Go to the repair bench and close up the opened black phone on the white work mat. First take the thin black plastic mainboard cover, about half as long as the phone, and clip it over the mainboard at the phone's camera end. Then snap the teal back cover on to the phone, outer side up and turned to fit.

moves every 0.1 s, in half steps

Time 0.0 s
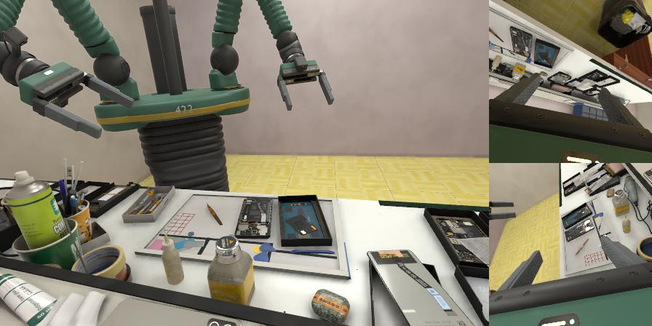C520 R435523383583556500480530407110e385430439 L547533435511566426599497512110e504421504

R498498501 L498498501
B500503498
B501509491
R503496503 L503498503 B502519482
B502529473
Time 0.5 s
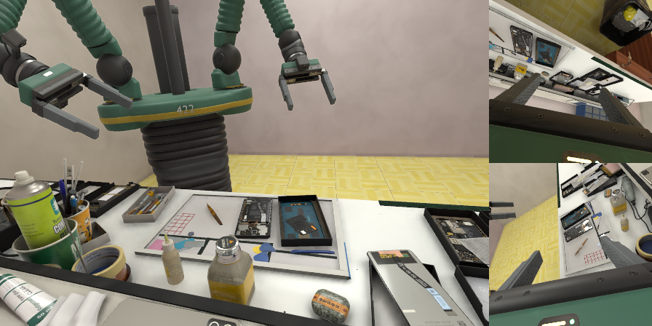C520 R434523384583556497476531408110e387430441 L548533432508567426600496508110e508421502

B503537465
B505544458
B506551452
B506556446
B507560442
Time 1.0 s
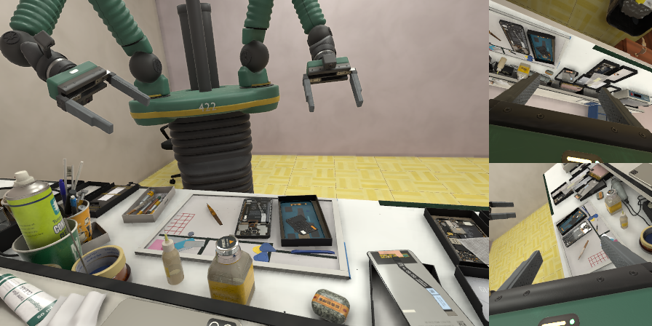C520 R439523392581556482459530414110e402429455 L561533417494567426599497489110e532421494

B508563439
B508566437
B508566437
B508565438
B507563440
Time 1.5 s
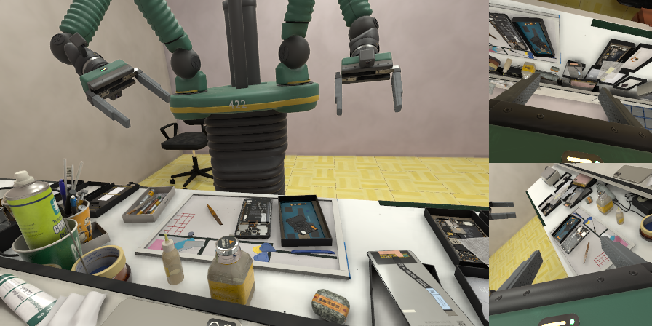C520 R446522399575556465442530425110e426430470 L570533397478566429595497468110e560421477

B507559443
B506554448
B505549454
B504542460
B504534467
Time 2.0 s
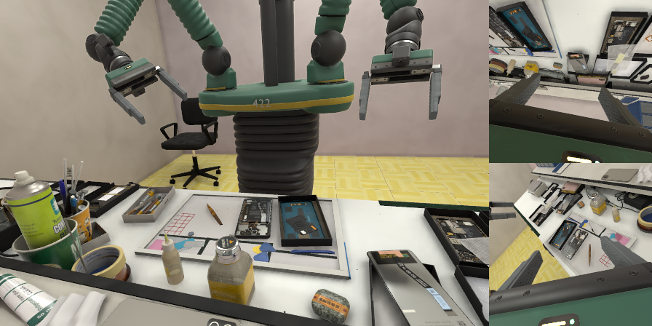C520 R454522403566557451428530438110e447430478 L575534378464567434587497450110e580421459

B503526475
B501517484
B500507493
hold
hold
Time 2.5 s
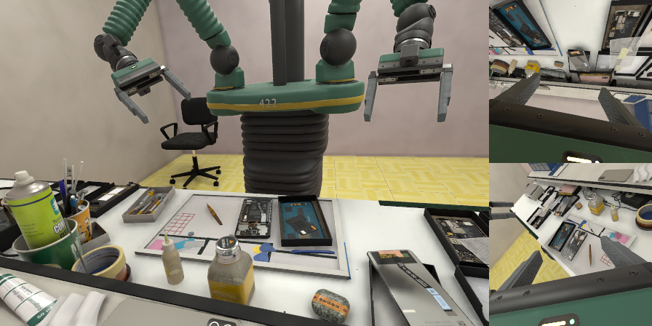C520 R455523405564556447425530442110e452430479 L575533373461566436584497445110e585421453

hold
hold
hold
hold
hold
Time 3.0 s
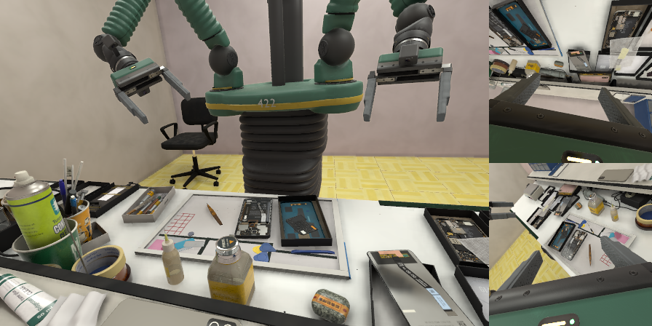C520 R455523405564557448425530442110e453430479 L575534373461566436584497445110e585421453

hold
hold
Re491502508
Re480502520
Re474502525
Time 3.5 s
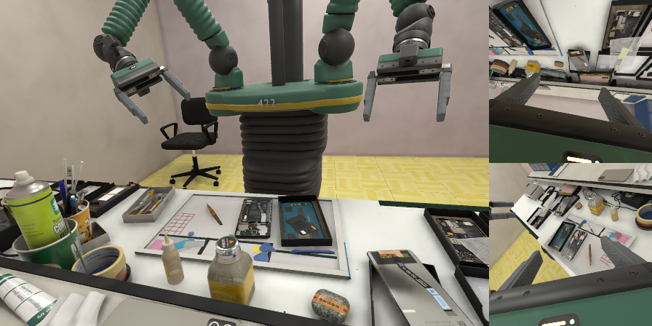C520 R455523405564557447425530442110e451430481 L575533373461566436584497445110e585421453

Re473504526
Re473506526
Re471508528
R501498502500500500460e473508526 L501498502500500500460
R510502499501500502460e485504516 L494502500500506500460
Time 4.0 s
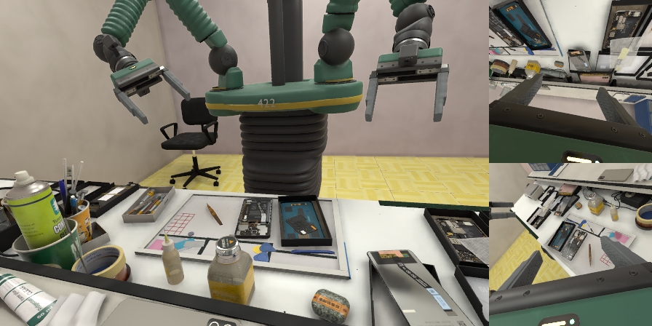C520 R455523405564557448425530442104e444431488 L575534373461567437583497445095e585421453

R520510493501502504460 L486506499500514497460
R534518487502504506460 L478512496500524494460
R545526482504504507468 L471518494500532494460
R551528479504506510500 L467520492500536494460
R550528481504506510500 L466522495500536494460
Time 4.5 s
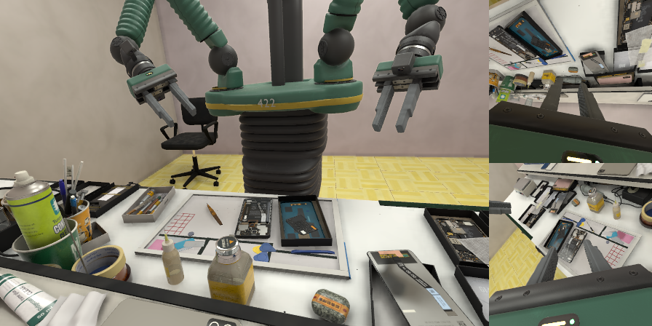C520 R465529400558562447421527445050e446430487 L567538371449569449566494425023e588424445

R548528482504506510500 L466520495500536494470
R547528481504504510500 L466520495500536494500
R548530479505504512500 L466520495500536494500
R550530481505506509500 L466520495500536494500
R548528482505506509500 L468518496500534494500
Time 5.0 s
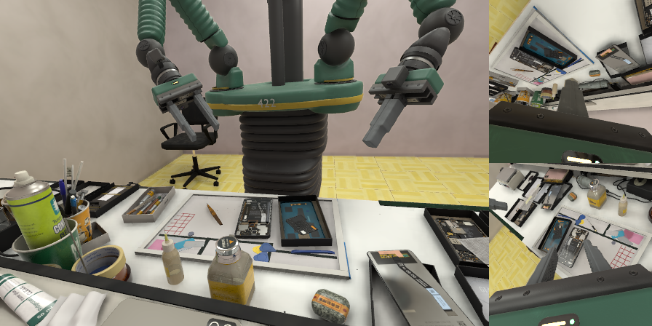C520 R478538394550569447416522450050e449431481 L558545369439572468537491408000e589429434

R545528482504506510500 L468520496500534494500
R548528482504504510500 L468520496500536494500
R548528482504504510500 L469520495500536494500
R547528481504506510500e488524468 L469520495500534494500
R547528481504506510500e468538469 L469520495499534493500
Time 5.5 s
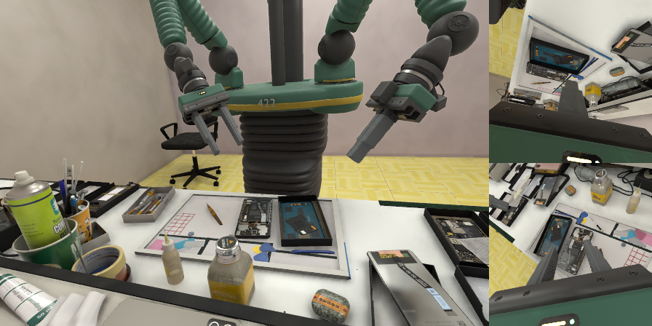C520 R490546389542575448413517454050e449435473 L550550367436576488508491401000e587437423

R547528481504506510500e447556467 L468518496499536493500
R545526482502506509500e447566461 L468518496500536494500
R545524479502506509500e469560455 L468520496500536494500
R547526481505504509500e495550449 L470520497500534494500
R547528481504504510500e516540446 L472520495500534494500
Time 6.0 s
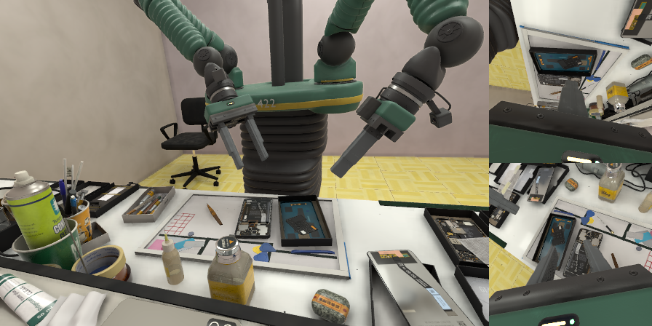C520 R503554383533580450410511459050e440449462 L542556366440579509475492404000e581445414

R548528482504506510500 L472520495500536494500
R546528483502506509500 L472520495500536494500
R542528482502504509500 L472520495499534493500
R539528484504504507500 L469520495499534493500
R536528487504504507500 L469520495500536494500
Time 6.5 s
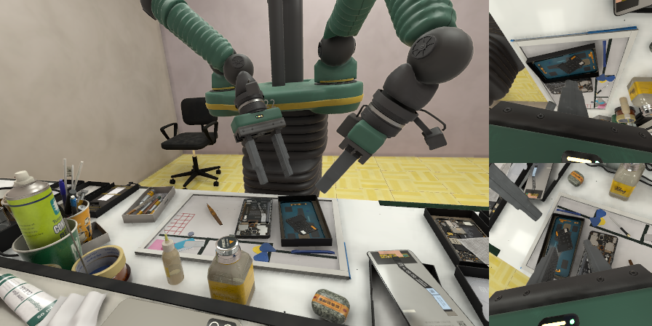C520 R516564378523585452407504464050e449457448 L534563364452583530442495419000e572457406

R530530489502504506500 L471526494500534494500
R529530491501502504500 L469532492500532494500
R526532490501502504500 L465540491500532494500
R522530492501502504500 L465546491500530494500
R519524494501502504500 L469542492499524496500
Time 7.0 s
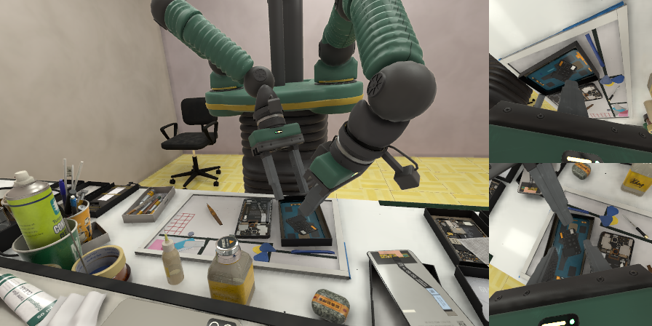C520 R523573374518586453406501466050e458465440 L525574361467584543420500440000e562476399

R513518497 L476530494497518497500
R508508501 L486514499
L494504502500502500500
hold
hold
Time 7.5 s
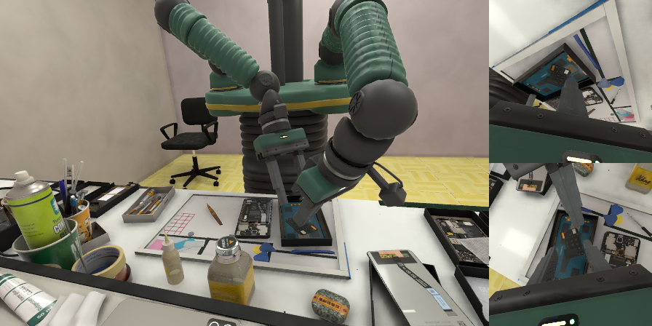C520 R525575374517587453406500466050e460467438 L523578360471585544417500444000e559484398

hold
hold
R497494503 L500494503
R498494504 L501492504
hold
R500496503
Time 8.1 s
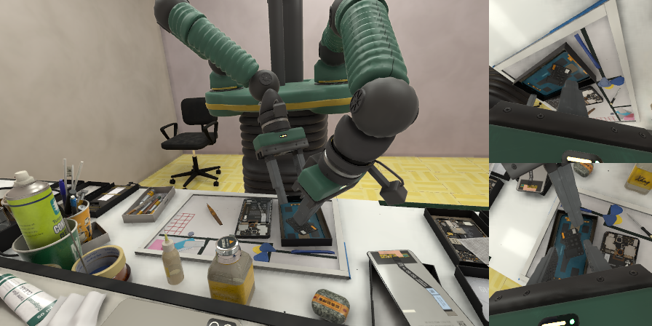C520 R524574374517587453406500466050e460467438 L523577360470585544417500444000e559483398

hold
hold
R500498500 L498504504
R500500497 L497512505
R500504494500498500500 L497520505
R500506494500496500500 L497526505500498500500
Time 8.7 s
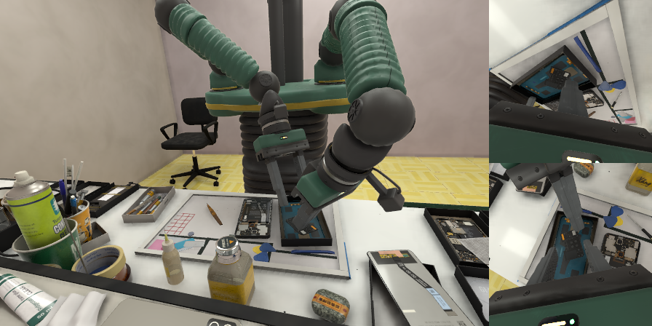C520 R525575373517587453406500465050e460468438 L523581360470585544417500444000e559485398

R502506493500496500500 L498522504
R502506493500496500500 L498514504
R502506493500496500500 L500508503
R502506493500496500500 L500504503497500500500
R502504493 L500502503
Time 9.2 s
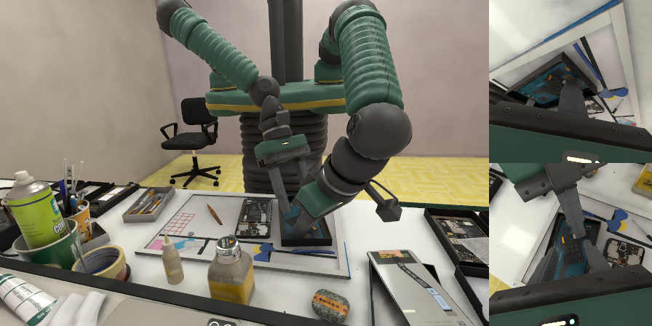C520 R525577370519587454408500462050e461470437 L523585361470585544417500444000e559488398

R500502497499498498500 L498500501
R499500498
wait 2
R500496503
R500498503
R500502503
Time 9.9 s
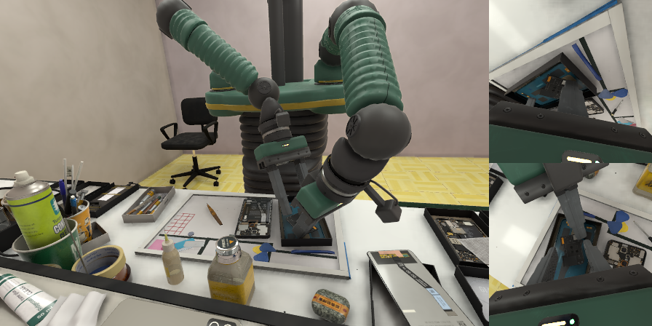C520 R525578370520587454408500461050e461471436 L522585360470585543417500444000e559488398

R500510503502502496500
R500516503502502493500
R500518503502502493500
R501516504502502496500
R501514504
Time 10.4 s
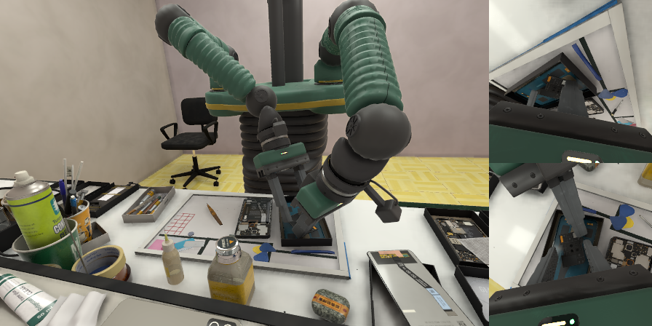C520 R526583370523587455407505463050e460475436 L522585360470585543417500444000e559488398

R500508503
R500504503
hold
hold
hold
R498498501500500500496
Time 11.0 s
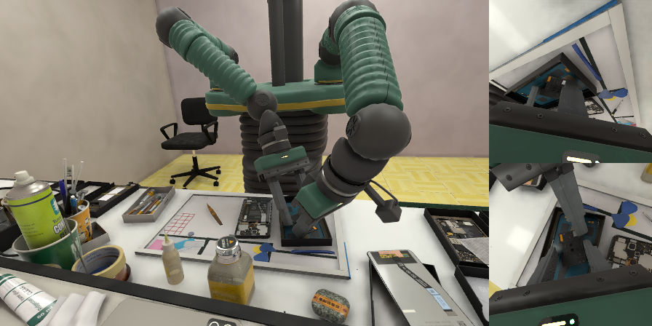C520 R526585370522587455407505463050e460476435 L522585360470585543417500444000e559488398

hold
R500498503500500500496
hold
R498496504500500500496
hold
hold
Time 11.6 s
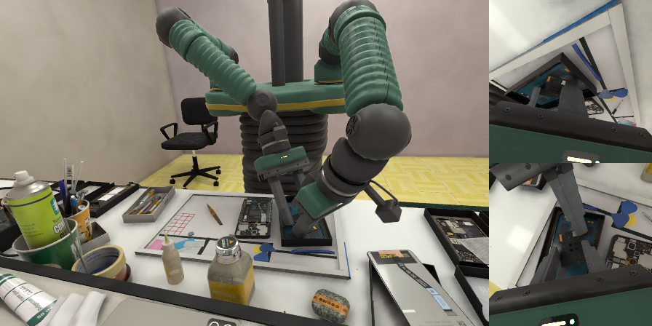C520 R526585370522587455407505463044e460476435 L522585360470585543417500444000e559488398

hold
L500494503
L501488502
L503482500
L503476500
R500492503 L503474500500498500500
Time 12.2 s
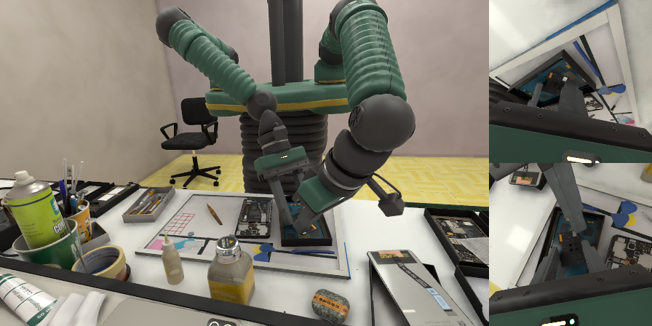C520 R526584370522587455407505463044e460476435 L523582360470585543418500443000e559486398

R500488503 L501474502501496502500
R498480501499496498500 L501474502501492502500
R496472501499490498500 L501472504501488502500
R489468502499480498500 L500472506501486502500
R480470501497470500500 L497472508501486502500
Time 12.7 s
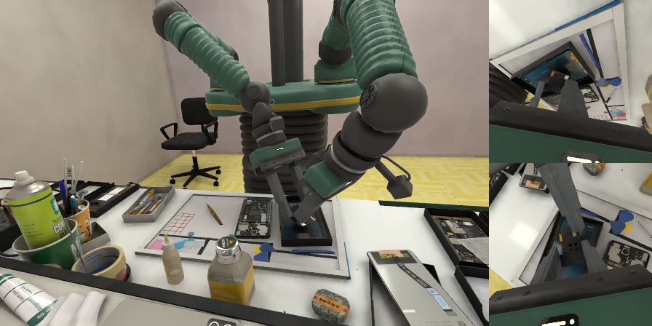C520 R524579370527586457412505453044e458472437 L523575360465584541423499436000e561479398

R470478499496466498500 L491476508503484503500
R466488498497466497500 L487480509503480503500
R466494498497464497500 L479486510503478503500
R466494498496462498500 L474490512503478503500
R462496499496462498500 L471492515501476504500
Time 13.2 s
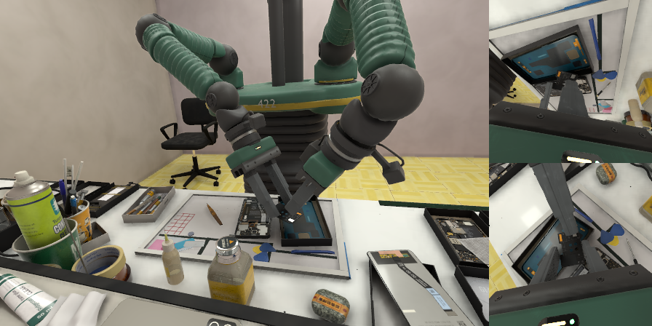C520 R515577368541585466432504427044e444478442 L518572362455582536437499423000e563471400

R462496499496464498500 L468494515502474506500
R463496500496464498500 L468496515504474505500
R465496499496462498500 L469496513504474505500
R463496497496462498500 L468496512501474504500
R465498499496464498500 L468496512501474504500
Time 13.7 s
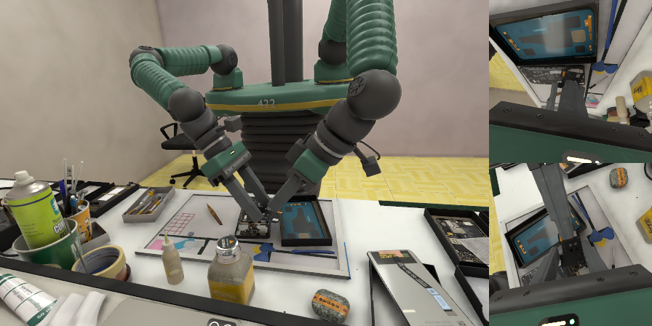C520 R505576367552583479459503409044e433495447 L510572365444579525458499409000e564464403

R466500501494466500500 L471498512503476503500
R472506501494468500500 L475500511503478503500
R477514501497474500500 L482504507501482504500
R484522500499480498500 L490510504501486504500
R490520501497484500500 L495510504501490502500
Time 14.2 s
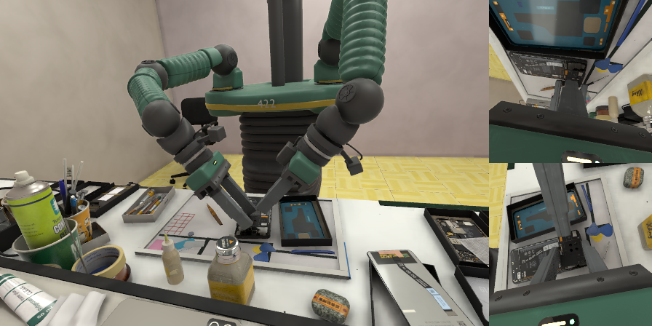C520 R499580367557581490483500402044e435505446 L504574367438577516474500403000e565462404

R494516502498490501500 L500508503501494502500
R497506503 L501502502
R500500503500498500500
hold
hold
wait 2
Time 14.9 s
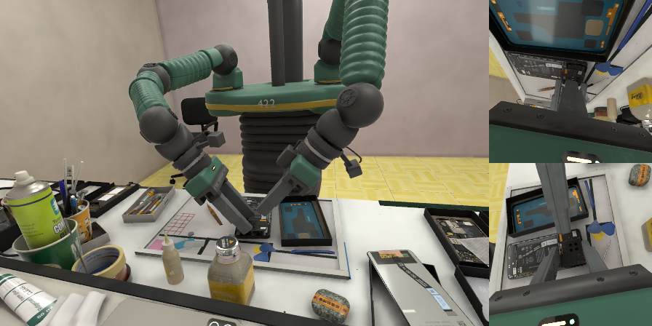C520 R498582367557581492486500401044e436507446 L505575367438577516475500403000e566463403

R501498502 L494502502
R501500502 L487508503
R501502502 L480516504
R501502502498498501500 L477518504
R501502502 L480516504
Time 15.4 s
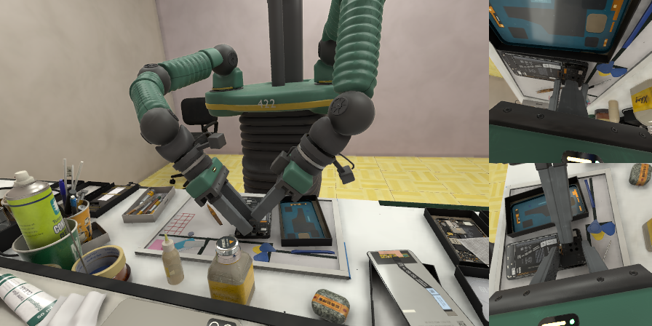C520 R498583367557582492487500401044e437507445 L501578367438577516475500403000e563466402

R501500502 L486510505
L493504504
hold
hold
hold
R501498502500500500490 L498500501
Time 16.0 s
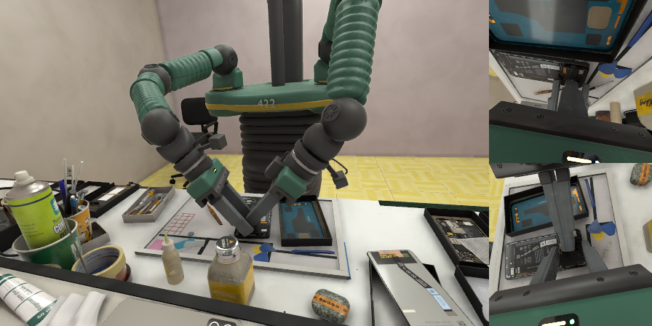C520 R498583367557582492487499401044e437508445 L499580367438577516475500403000e562467402

L496504501
L496506501
L498506501
L500504503
L500502503
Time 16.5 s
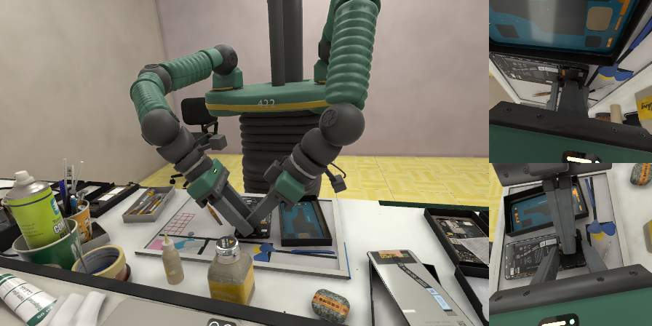C520 R498583367557582492487499401043e437508445 L498582367438577516475500403000e562469401

L501502502
R501496502499500498510
R501494502499500498509
hold
hold
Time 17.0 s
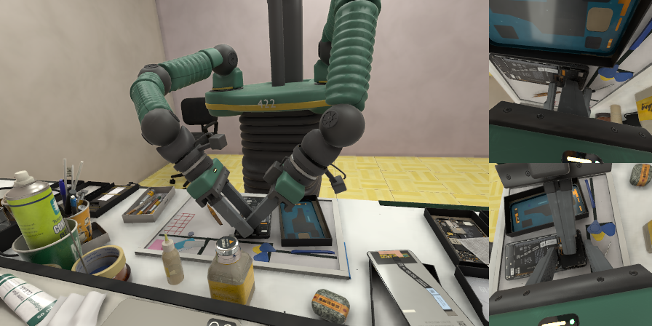C520 R498583367557582492487499401052e437508445 L498583367437576516475500403000e562469401

R500498503
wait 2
L500504503
R501496502 L500508503
L501512502
R500494500 L501516502
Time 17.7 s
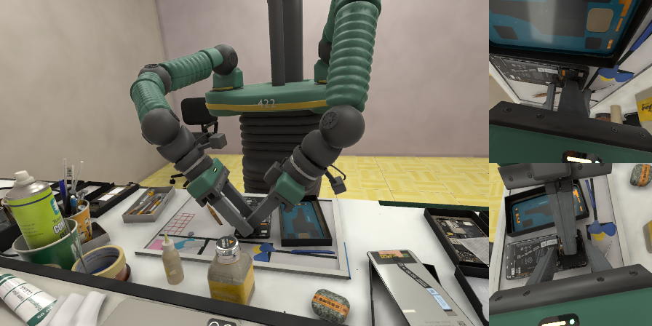C520 R499583367557582492487499401052e437508445 L498583367437576516475500403000e562470401

R500494500 L501520502
R500494500 L501524502500500497500
hold
hold
hold
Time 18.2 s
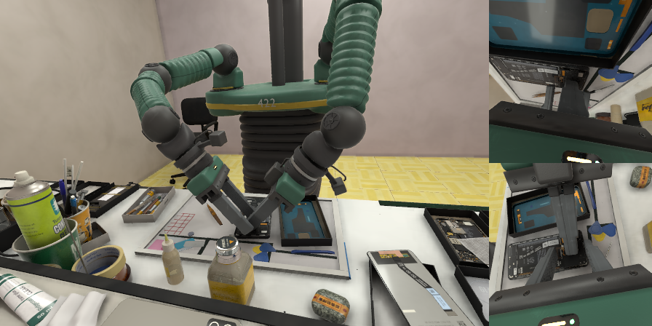C520 R499582368557582492487499401052e437507445 L498583367437576516475499403000e562471401

hold
R500500497
R500502494
R499502493
hold
R499500498
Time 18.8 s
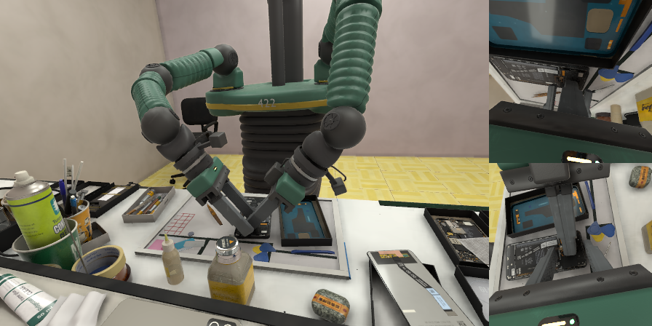C520 R499582367557582492487499401052e438508445 L498583367436576516475499403000e562471401

hold
hold
L501514502
R499496498 L501498502
R499492498 L503488503
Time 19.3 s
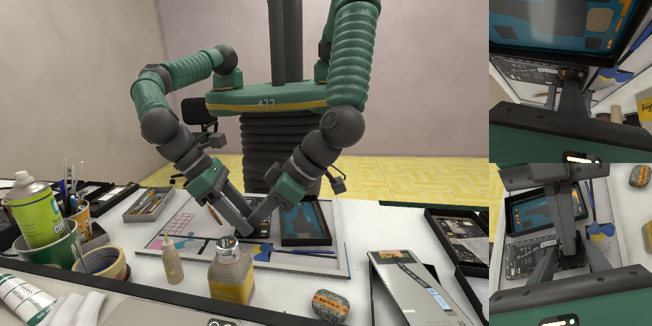C520 R499582367557582492487499401052e437508445 L498583367437576516475500403000e562470401

R500486500 L504482505
R503484503 L509476508497504497500
R501486504500500500538 L518470508493508495500
R501486504 L529472512488512492500
R500486503 L539476514484520488500
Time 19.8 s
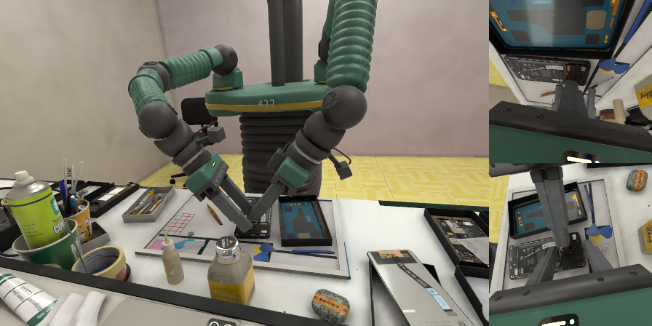C520 R498579367557581492487499401052e437506445 L503577369442580515469495405000e562462404

R500490503 L533482511485518489500e482470519
L517490507e468486515
Le460498511
R500498500 L498498501502500499540e457506508
R501494502 L505496503496508495540e465500512
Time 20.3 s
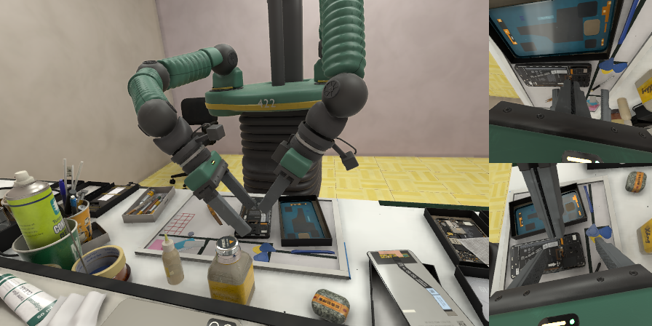C520 R498579367557581492487499401090e437505445 L506575370447583515462492408011e555458408

R500488503 L518496505485518489540
R497486503 L525494507480522486531
R497484503 L525496507478524484500
R497484503 L521498506478526484500
R497486503 L520500504478526484500
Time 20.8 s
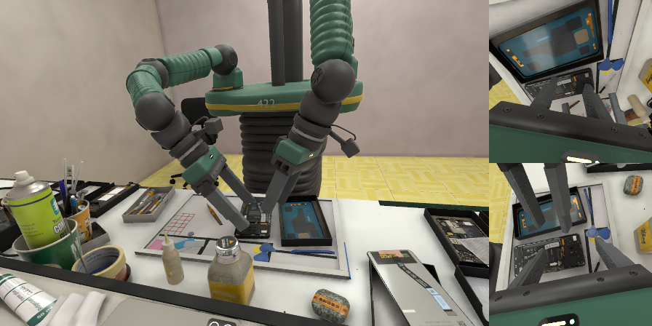C520 R498575367557582492487499401090e436504446 L511575371460591509442482421049e551452414

R497486503 L520502504480524483500
R497484503 L518502505480524483500
R497484503 L517502504478526484500
R497486503 L517502504478526484500
R498486501 L517500501478524484500
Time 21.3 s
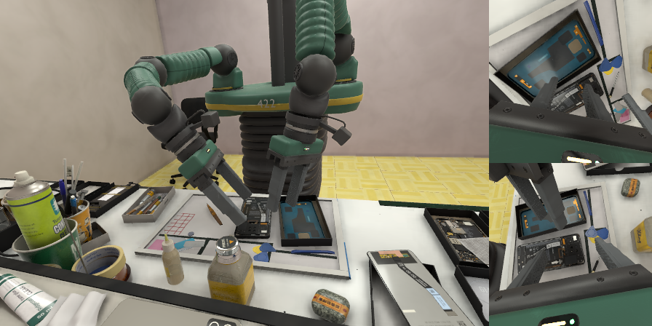C520 R496572367557582492487499401090e435502446 L516576372475597498422479441049e547448419

R500484503 L517502501478524484500
R500484503 L515502502478524484500
R497484503 L515502502478524484500
R497484503 L515502502480524483500
R497486503 L514502501480526483500
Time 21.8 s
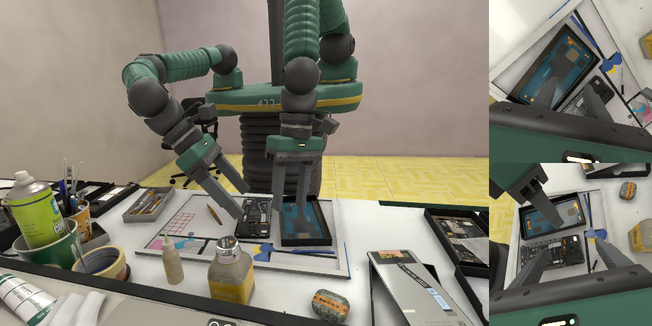C520 R496569367557581492487499401090e434500447 L520578372487598483408482464049e542445424

R498488501 L514500501478526484500
R498488501 L514500501478524484500
L514500501478524484500
L514502501478524484500
L514500501478524484500
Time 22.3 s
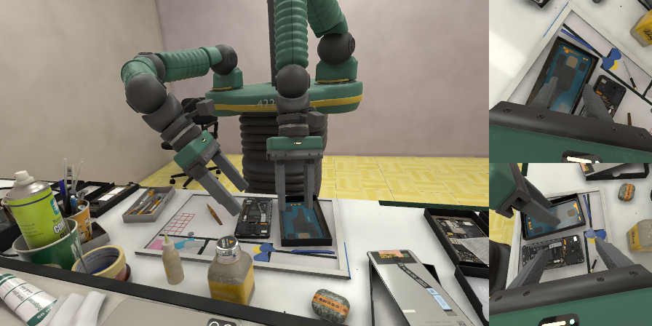C520 R495567367557581492487499401090e434499447 L523578372495594466401491490049e537444429

L514500501478524484500
L511500501481522487500
L510500502485518489500
L507498502491510492500
hold
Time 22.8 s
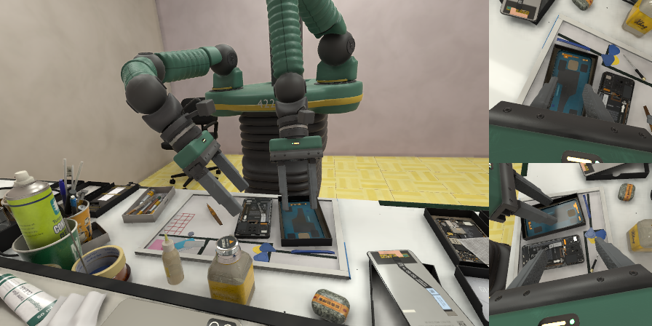C520 R495567367557581492487499401090e434499447 L526579372498589454400500506049e532446433

hold
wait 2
R503496503
R502494506 L503500500
L504500499
R503496503
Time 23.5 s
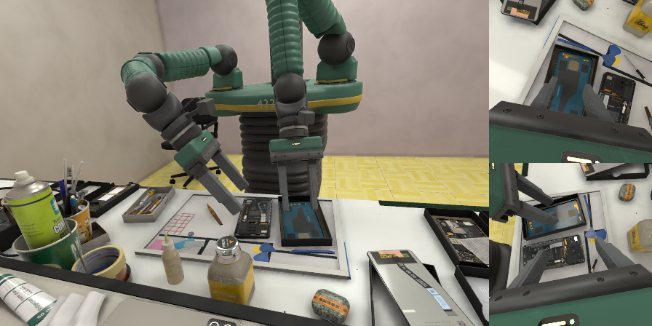C520 R495567368557581492487499401090e433499447 L526579372498589454400500505049e532446433

hold
hold
R501496504494498500500 L501504502
R501496504485496498500 L501510502
R501494504473494497500 L501516502
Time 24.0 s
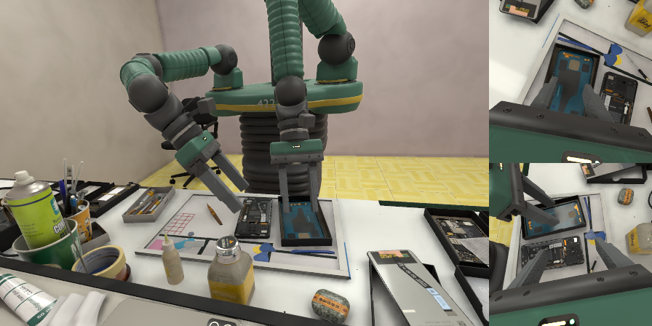C520 R496567368558581489489494401090e431499449 L526580371498589454400500505049e531447432

R500490506466492498500 L501518502
R500488506465490496500 L501516502
R501490507464490495500 L500512503
R502490506464492495500 L501508502
R501488507464492495500 L501504502500502500511
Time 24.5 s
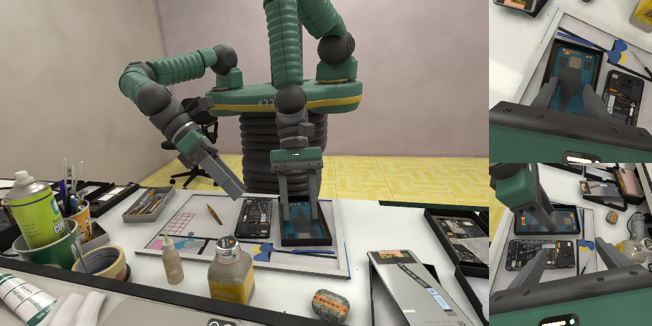C520 R495565369563570467496460408090e421504461 L526585371498589454400500506049e531450429

R501488507465492496500
R501488507465492496500
R504488507464490495500 L503498500
R502488509464490495500
R502488509465492496500
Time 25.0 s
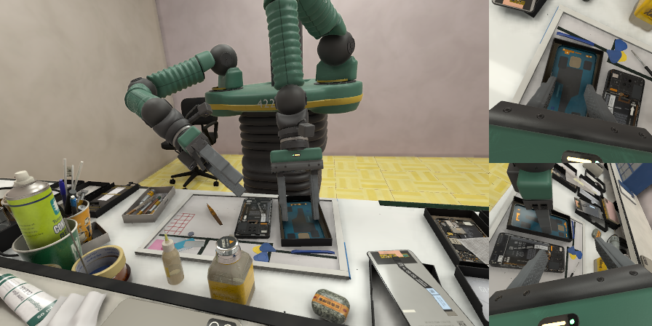C520 R495562371569553451501432427090e416516474 L526585371498589454400501506055e531451429

R501488507465492496500
R502488509465490496500 L501494502
R502488509465490496500 L501490502
R504486510464492495500 L501484502
R504486510464492495500 L504480502
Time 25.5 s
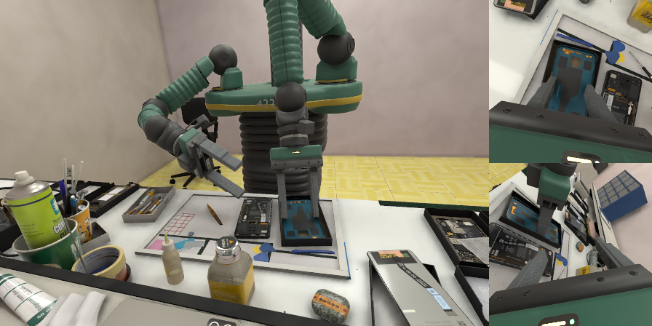C520 R495560373575532442502412453090e419534486 L526583371498589454400501506055e531449430

R501486510462492496500 L504470502
R501486510465492496500 L501466502
R504488510472492498500 L500470500
R504492507480494499500 L503478500
R503496503489498499500 L503486500
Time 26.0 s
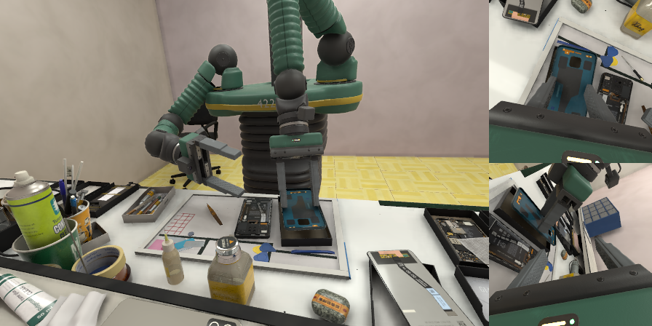C520 R495557375579515441502403478090e428549493 L526577371497589454400500506055e533444434

hold
hold
hold
R504496502 L498494501501500510500
R505494503497498500500 L495490504502500517500e565484459
R508494503e499498498 L491486505502500527500e594480447
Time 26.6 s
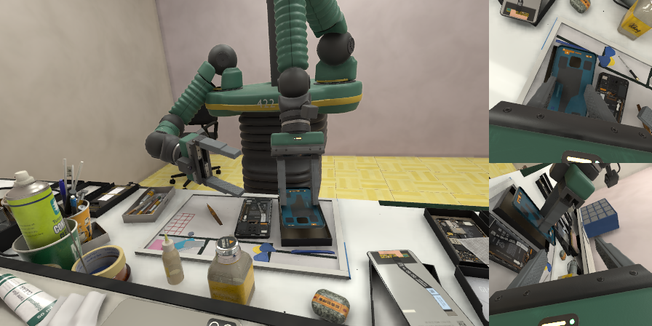C520 R495557375579514441502402479090e429550493 L525576372492589455400495506055e539442430

R510492502494498500500e496494498 L490482506502500536500
R508492503 L486478505503500540500
R508492503494498500500 L484478506503500540500
R507492505494498500500 L484476506501500541500
R508490503494498500500e500500500 L484476506501502541500
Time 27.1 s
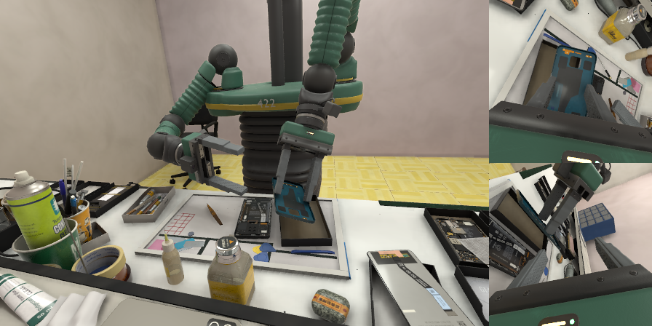C520 R497556376580511441502401484090e430550493 L521571373464583456407463505055e568441418

R508490503494500500500e494494500 L484476506503502543500
R510492505494500500500e494496500 L485476508503502543500
R508492506494498500500 L485474508501500541500
R507490505494498500500 L485474508503500540500
R507490505494498500500 L485474508503502540500
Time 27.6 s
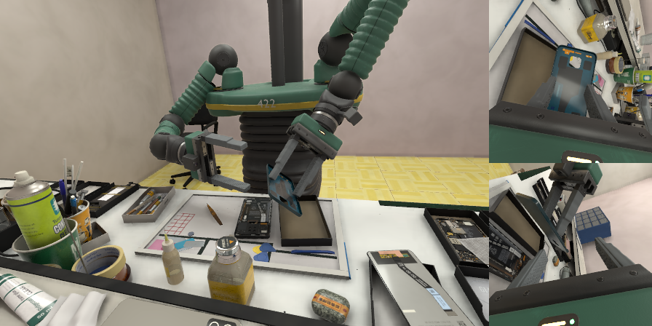C520 R499554377581508442501401489090e429550493 L517566375438566458426432504055e597452412

R507492505496498498500e500498497 L485474508501502541500
R507492505494498500500e496494498 L488474508501500541500
R507492505494500500500e497496497 L488474508501500541500
R507492505494500500500 L488472508503502540500
R507492505494498500500 L490472506503502540500
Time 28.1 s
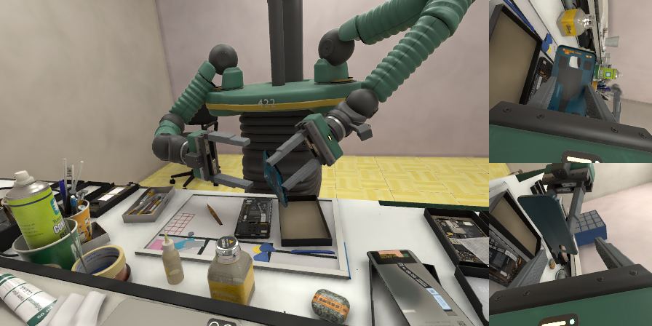C520 R500553377581504442501400494090e429550494 L514559376418540460455411502055e624476414

R507490505494498500500 L490472506503500540500
R507490505494498500500e500498497 L491472508502500538500
R507492505496498498500e495494497 L491472508500500540500e535600534
R504492505496498498500e497496497 L489474509502500538500e514580522
R503492503496500498500e502502499 L491478508501502531500e502554509
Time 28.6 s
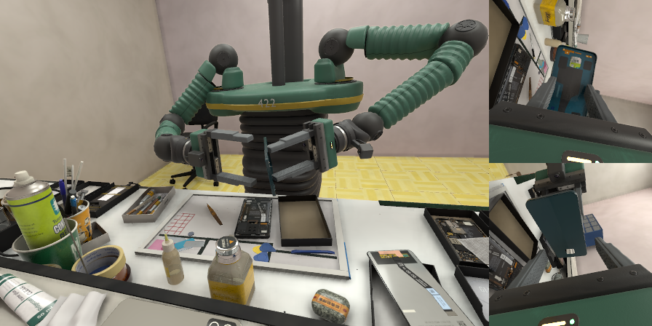C520 R502551378582501443500400498090e429550493 L512553377409510460489401500055e636503423

R503494503496500498500 L494482505501502523500
R503496503497500500500 L497490505
R500496503 L498494504500500503500
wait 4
L498498501
R497496503
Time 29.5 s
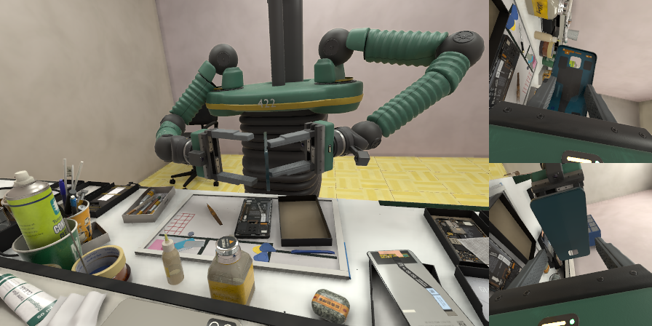C520 R502551378582500443500400500090e429550493 L511551378408501460499400500055e636507424

L497496503
hold
hold
hold
R507498502
R514498501
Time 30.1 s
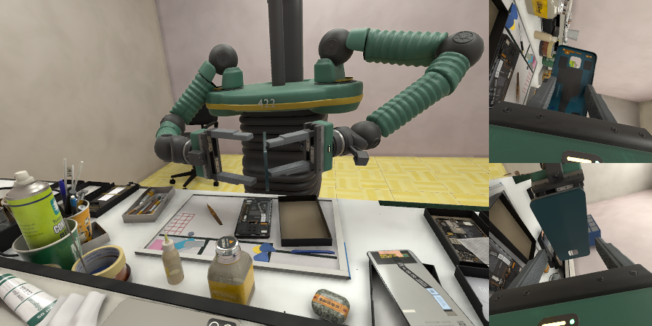C520 R502551378582500443500400500090e429550493 L510551378408501460499400500055e635507424

R520498501
R524498500e498496491
R521498500
R517496501
R513496502
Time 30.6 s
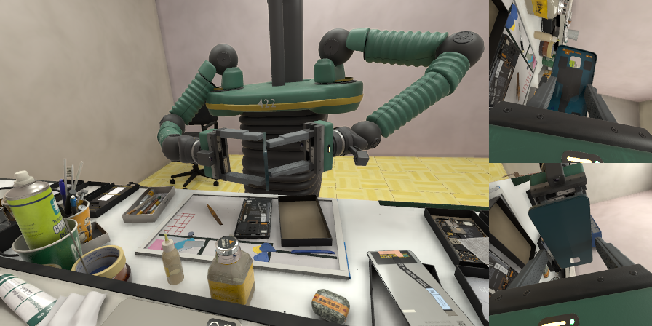C520 R508551378582500443500400500090e430550492 L510551378408501460499400500055e635507424

R508498501
hold
hold
hold
R500496503500500500496
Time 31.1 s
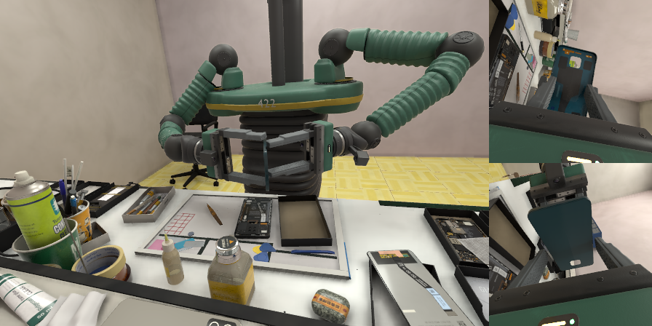C520 R509551378582500443500400500090e430550491 L510551378408501460499400500055e635507424

hold
R500496503500500500496
hold
R498498501500500500496
hold
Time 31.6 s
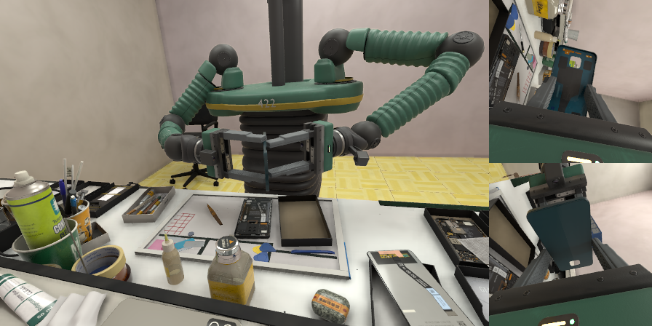C520 R509551378582500443500400500079e430550491 L510551378408501460499400500055e635507424

R500498503500502500496
hold
R500498503500500500496
R500498503500500500505
hold
L501496502
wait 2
R498498501
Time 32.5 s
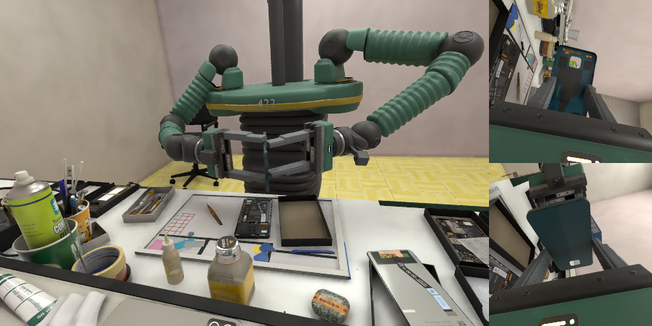C520 R509551378582500443500400500079e430550492 L510551378408501461499400500055e635507424

hold
hold
L500496503498500501490
hold
hold
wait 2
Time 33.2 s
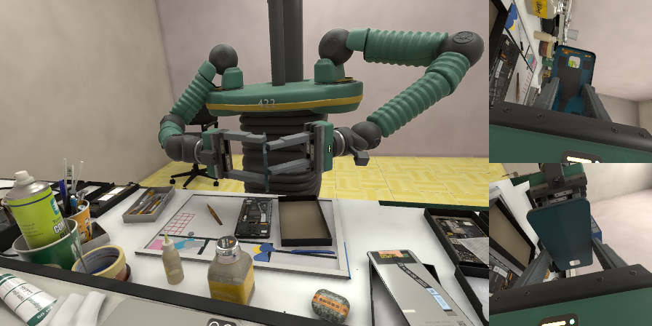C520 R509551378582500443500400500079e430550492 L510551378408500460500400500045e635507424

hold
R493498504501500507500 L508496501
R484500503502500514500e476474497 L518496500
R479504503503500524500e468462494 L530498501
R479508503502500533500e461450492 L535498501500500497540
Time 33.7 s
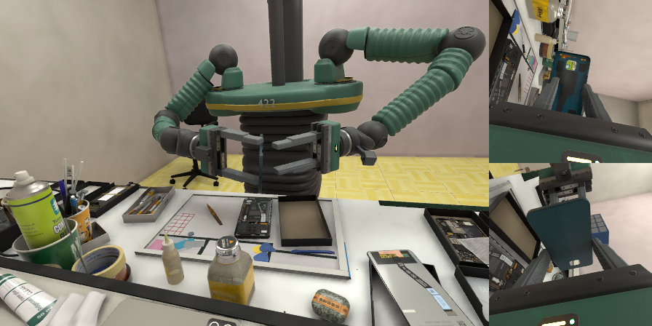C520 R505552378581512443513401498079e425545491 L515551377408501460499400500045e637504425

R484514503503502537500 L535500501501500492540
R490518504505502536500 L534500499499500487540
R494520502505502536500 L531502499498500486540
R497522503505500536500 L527504500498500483530
R498522504503502537500 L527506500499500477500
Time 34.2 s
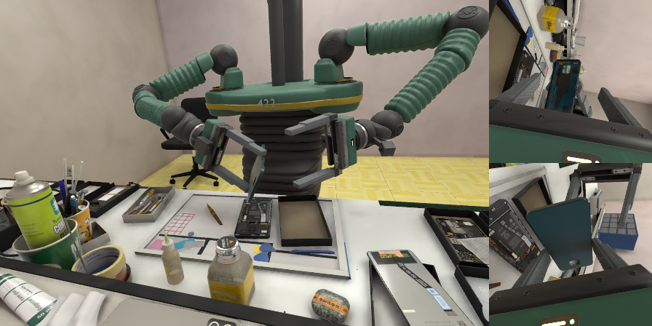C520 R504558378572540443545411494079e414522484 L524552377409513460486401501110e640493428

R498522504503502537500 L528504499497500476500e509452516
R501520504505500536500 L527504500499500477500
R501520504505500536500 L528504499499500477500
R498520501503502537500 L528504499499500477500
R494518500503504537500 L527504500499500477500
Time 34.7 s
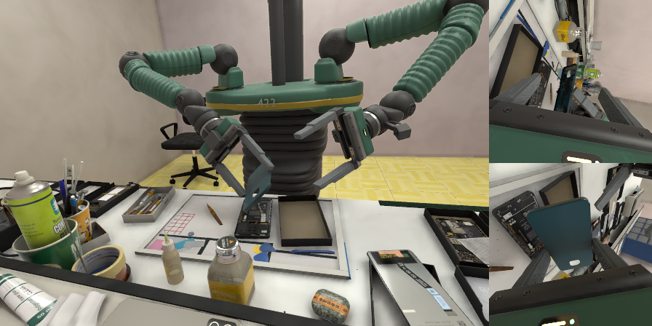C520 R504564379554563444572431492079e415496470 L532554376414531460465406502110e640480431

R494518502503504537500 L525504502499500477500
R497518503505502536500 L527504500497500476500
R497520503505502536500e530484455 L530504501497500476500
R496518501503502537500 L530504501499500477500
R495518504503502537500 L527504500499500477500
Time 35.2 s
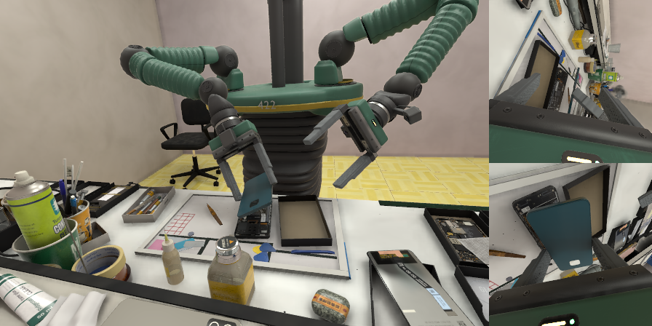C520 R503570379529579445590459488079e421493460 L539556376423549459446416503110e638468435

R495518504505502536500 L527502500499500477500
R495520504503502534500e550480448 L530504501499500477500
R494520502503502534500e550488451 L528504499499500477500
R494526502503502534500e550496454 L528504499497500476500
R493530504502500530500 L527504500499500477500
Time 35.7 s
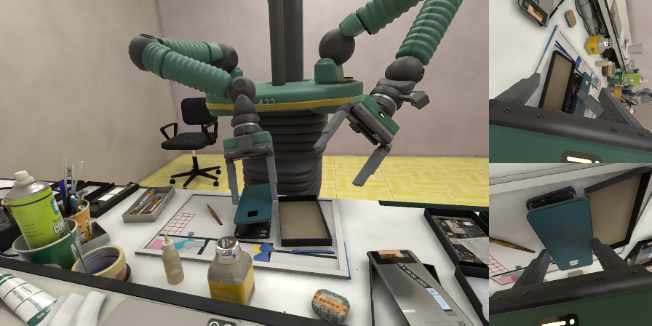C520 R502577379502585448598490486079e434488447 L547558375435563458429430504110e630454435

R494524505501500523500 L523502502500500482500
R495516504502502517500 L515500502498500486500
L510498502
hold
R498498501
hold
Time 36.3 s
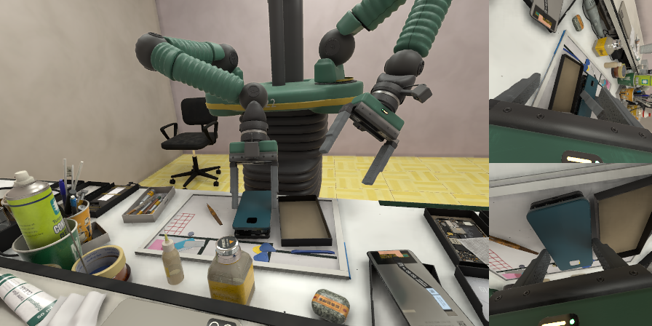C520 R501581379493586449599500485079e441489442 L551558375440568458424436504110e624447435

hold
hold
R500500503
R500504503500498500500
R498508501
R498510501
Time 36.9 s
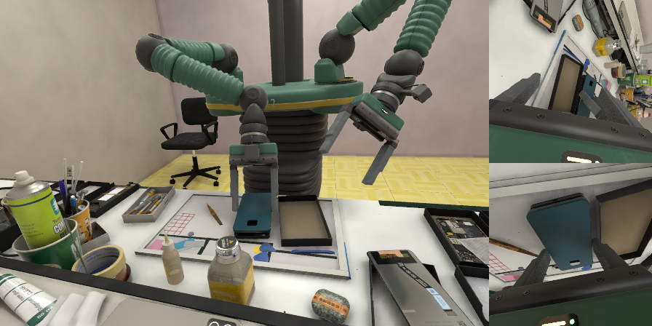C520 R501582379493586449599500486079e441489442 L550558375440568458424436504110e624447435

R500508503
R500506503
R497504503
R497504503
R500504503
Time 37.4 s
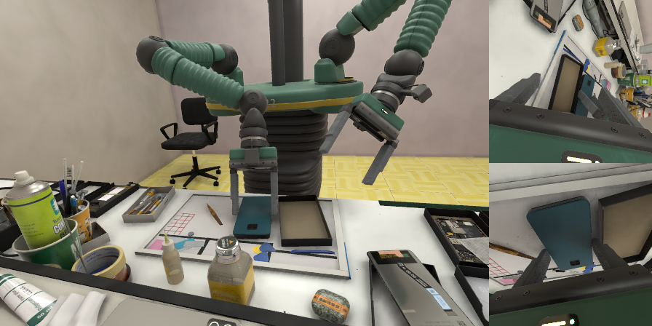C520 R501585379493586449599500486079e441491441 L550558375440568458424436504110e624447435

hold
R500500503
hold
hold
R500498503500500500510
R500498503500500500507
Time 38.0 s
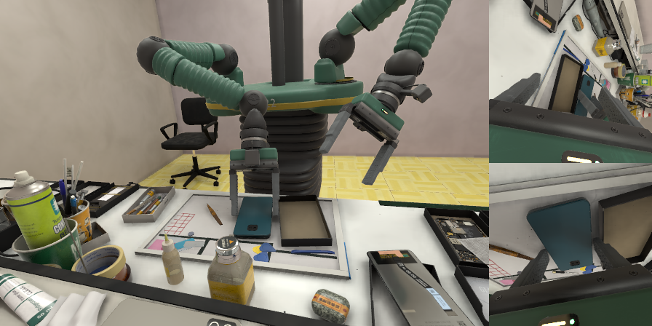C520 R501585379493586449599500486089e442491441 L550558375440568458424436504110e624447435

hold
hold
R498496501
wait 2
R500486503
R500476503
R498478501
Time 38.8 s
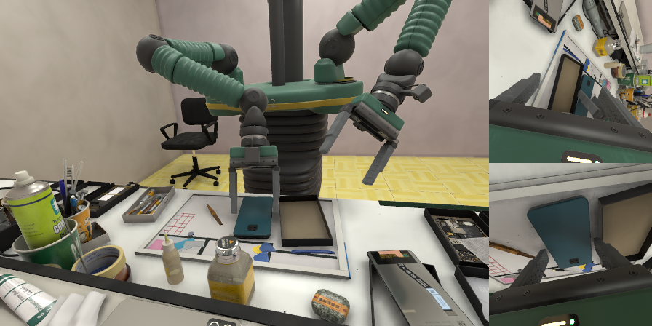C520 R501584379493586449599500486086e442489441 L550558375440568458424436504110e624447435

R498484501500500500460
R497490500
R499494498
R497498497
R499500498
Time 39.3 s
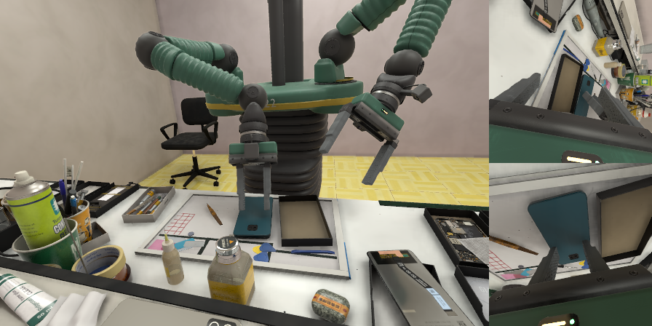C520 R501581378493586449599500486046e441488442 L550558375440568458424436504110e624447435

R500502500
R500504500e497514500
R498506501e499514498 Le503504500
R497508503
R500512503
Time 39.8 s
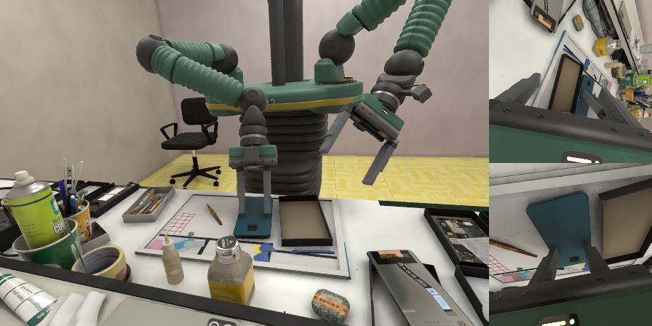C520 R501583378493586449599500486046e441490441 L550558375440568458424436504110e624448435

R500516503
R500522503
R500526503
R500528503
hold
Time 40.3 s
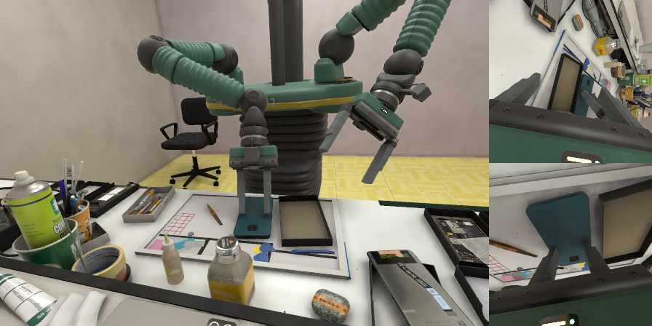C520 R501583378493585447599500486046e442491441 L551558376440568458424436505110e624448435

hold
R500510503 L497498497
R500494503
R500488503
R500484503500500500540
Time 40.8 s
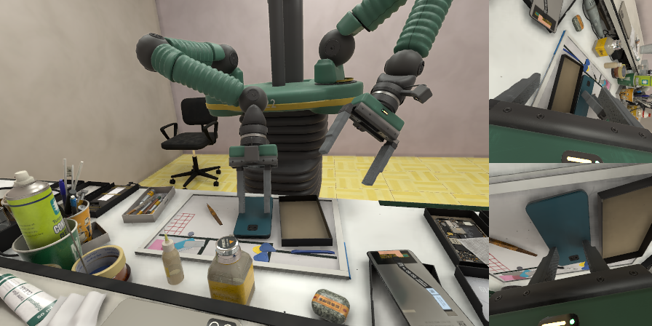C520 R501582378493586449599500486046e442489441 L550558375440568458424436504110e624448435

R499474508500500500540e495490504
R499464511500500500540e492484507
R501454513500500500540e494474508
R500446516500500500534e495466510
R502442517e492464512
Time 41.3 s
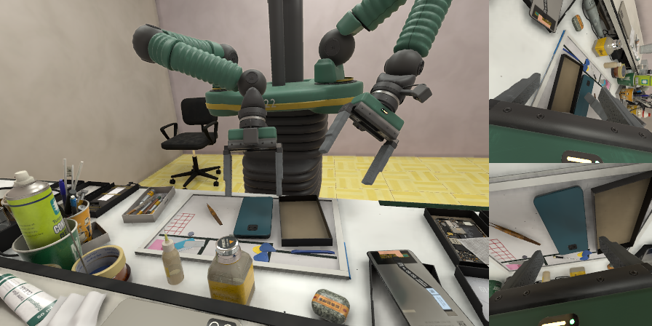C520 R501573380493586449599500486105e440483443 L550558375440568458424436504110e624448435

R502444517e491466514
R500456516
R499468511
R500480506
hold
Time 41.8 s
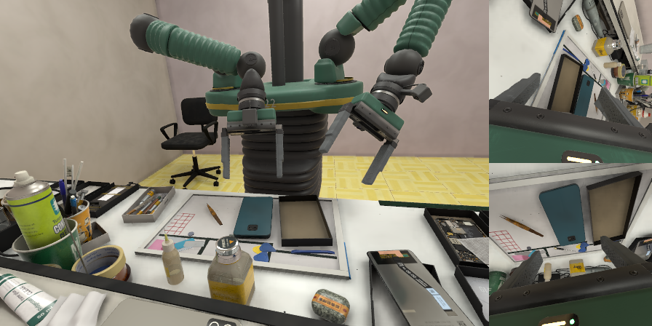C520 R502563383493586449599500486110e439476446 L550558375440568458424436504110e624448435

hold
hold
hold
hold
hold
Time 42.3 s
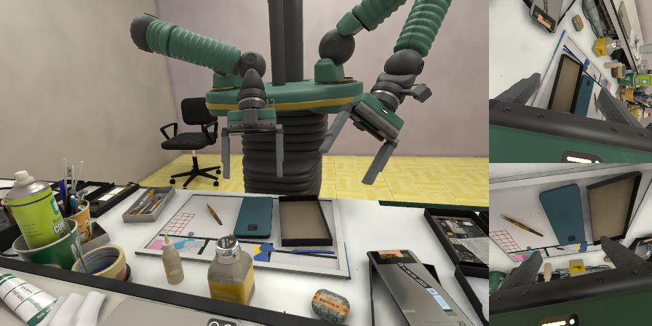C520 R502563383493586449599500486110e439476446 L550558375440568458424436504110e624448435

hold
hold
hold
hold
hold
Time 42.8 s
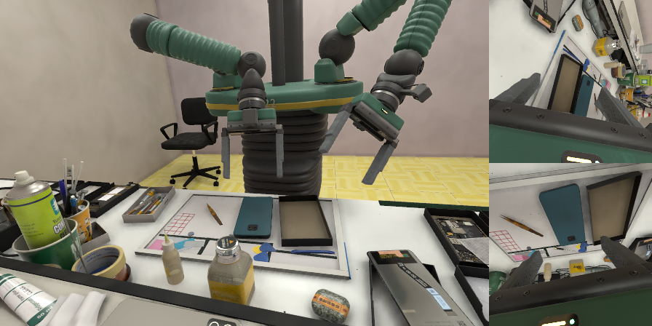C520 R502563383493586449599500486110e439476446 L550558375440568458424436504110e624448435

done
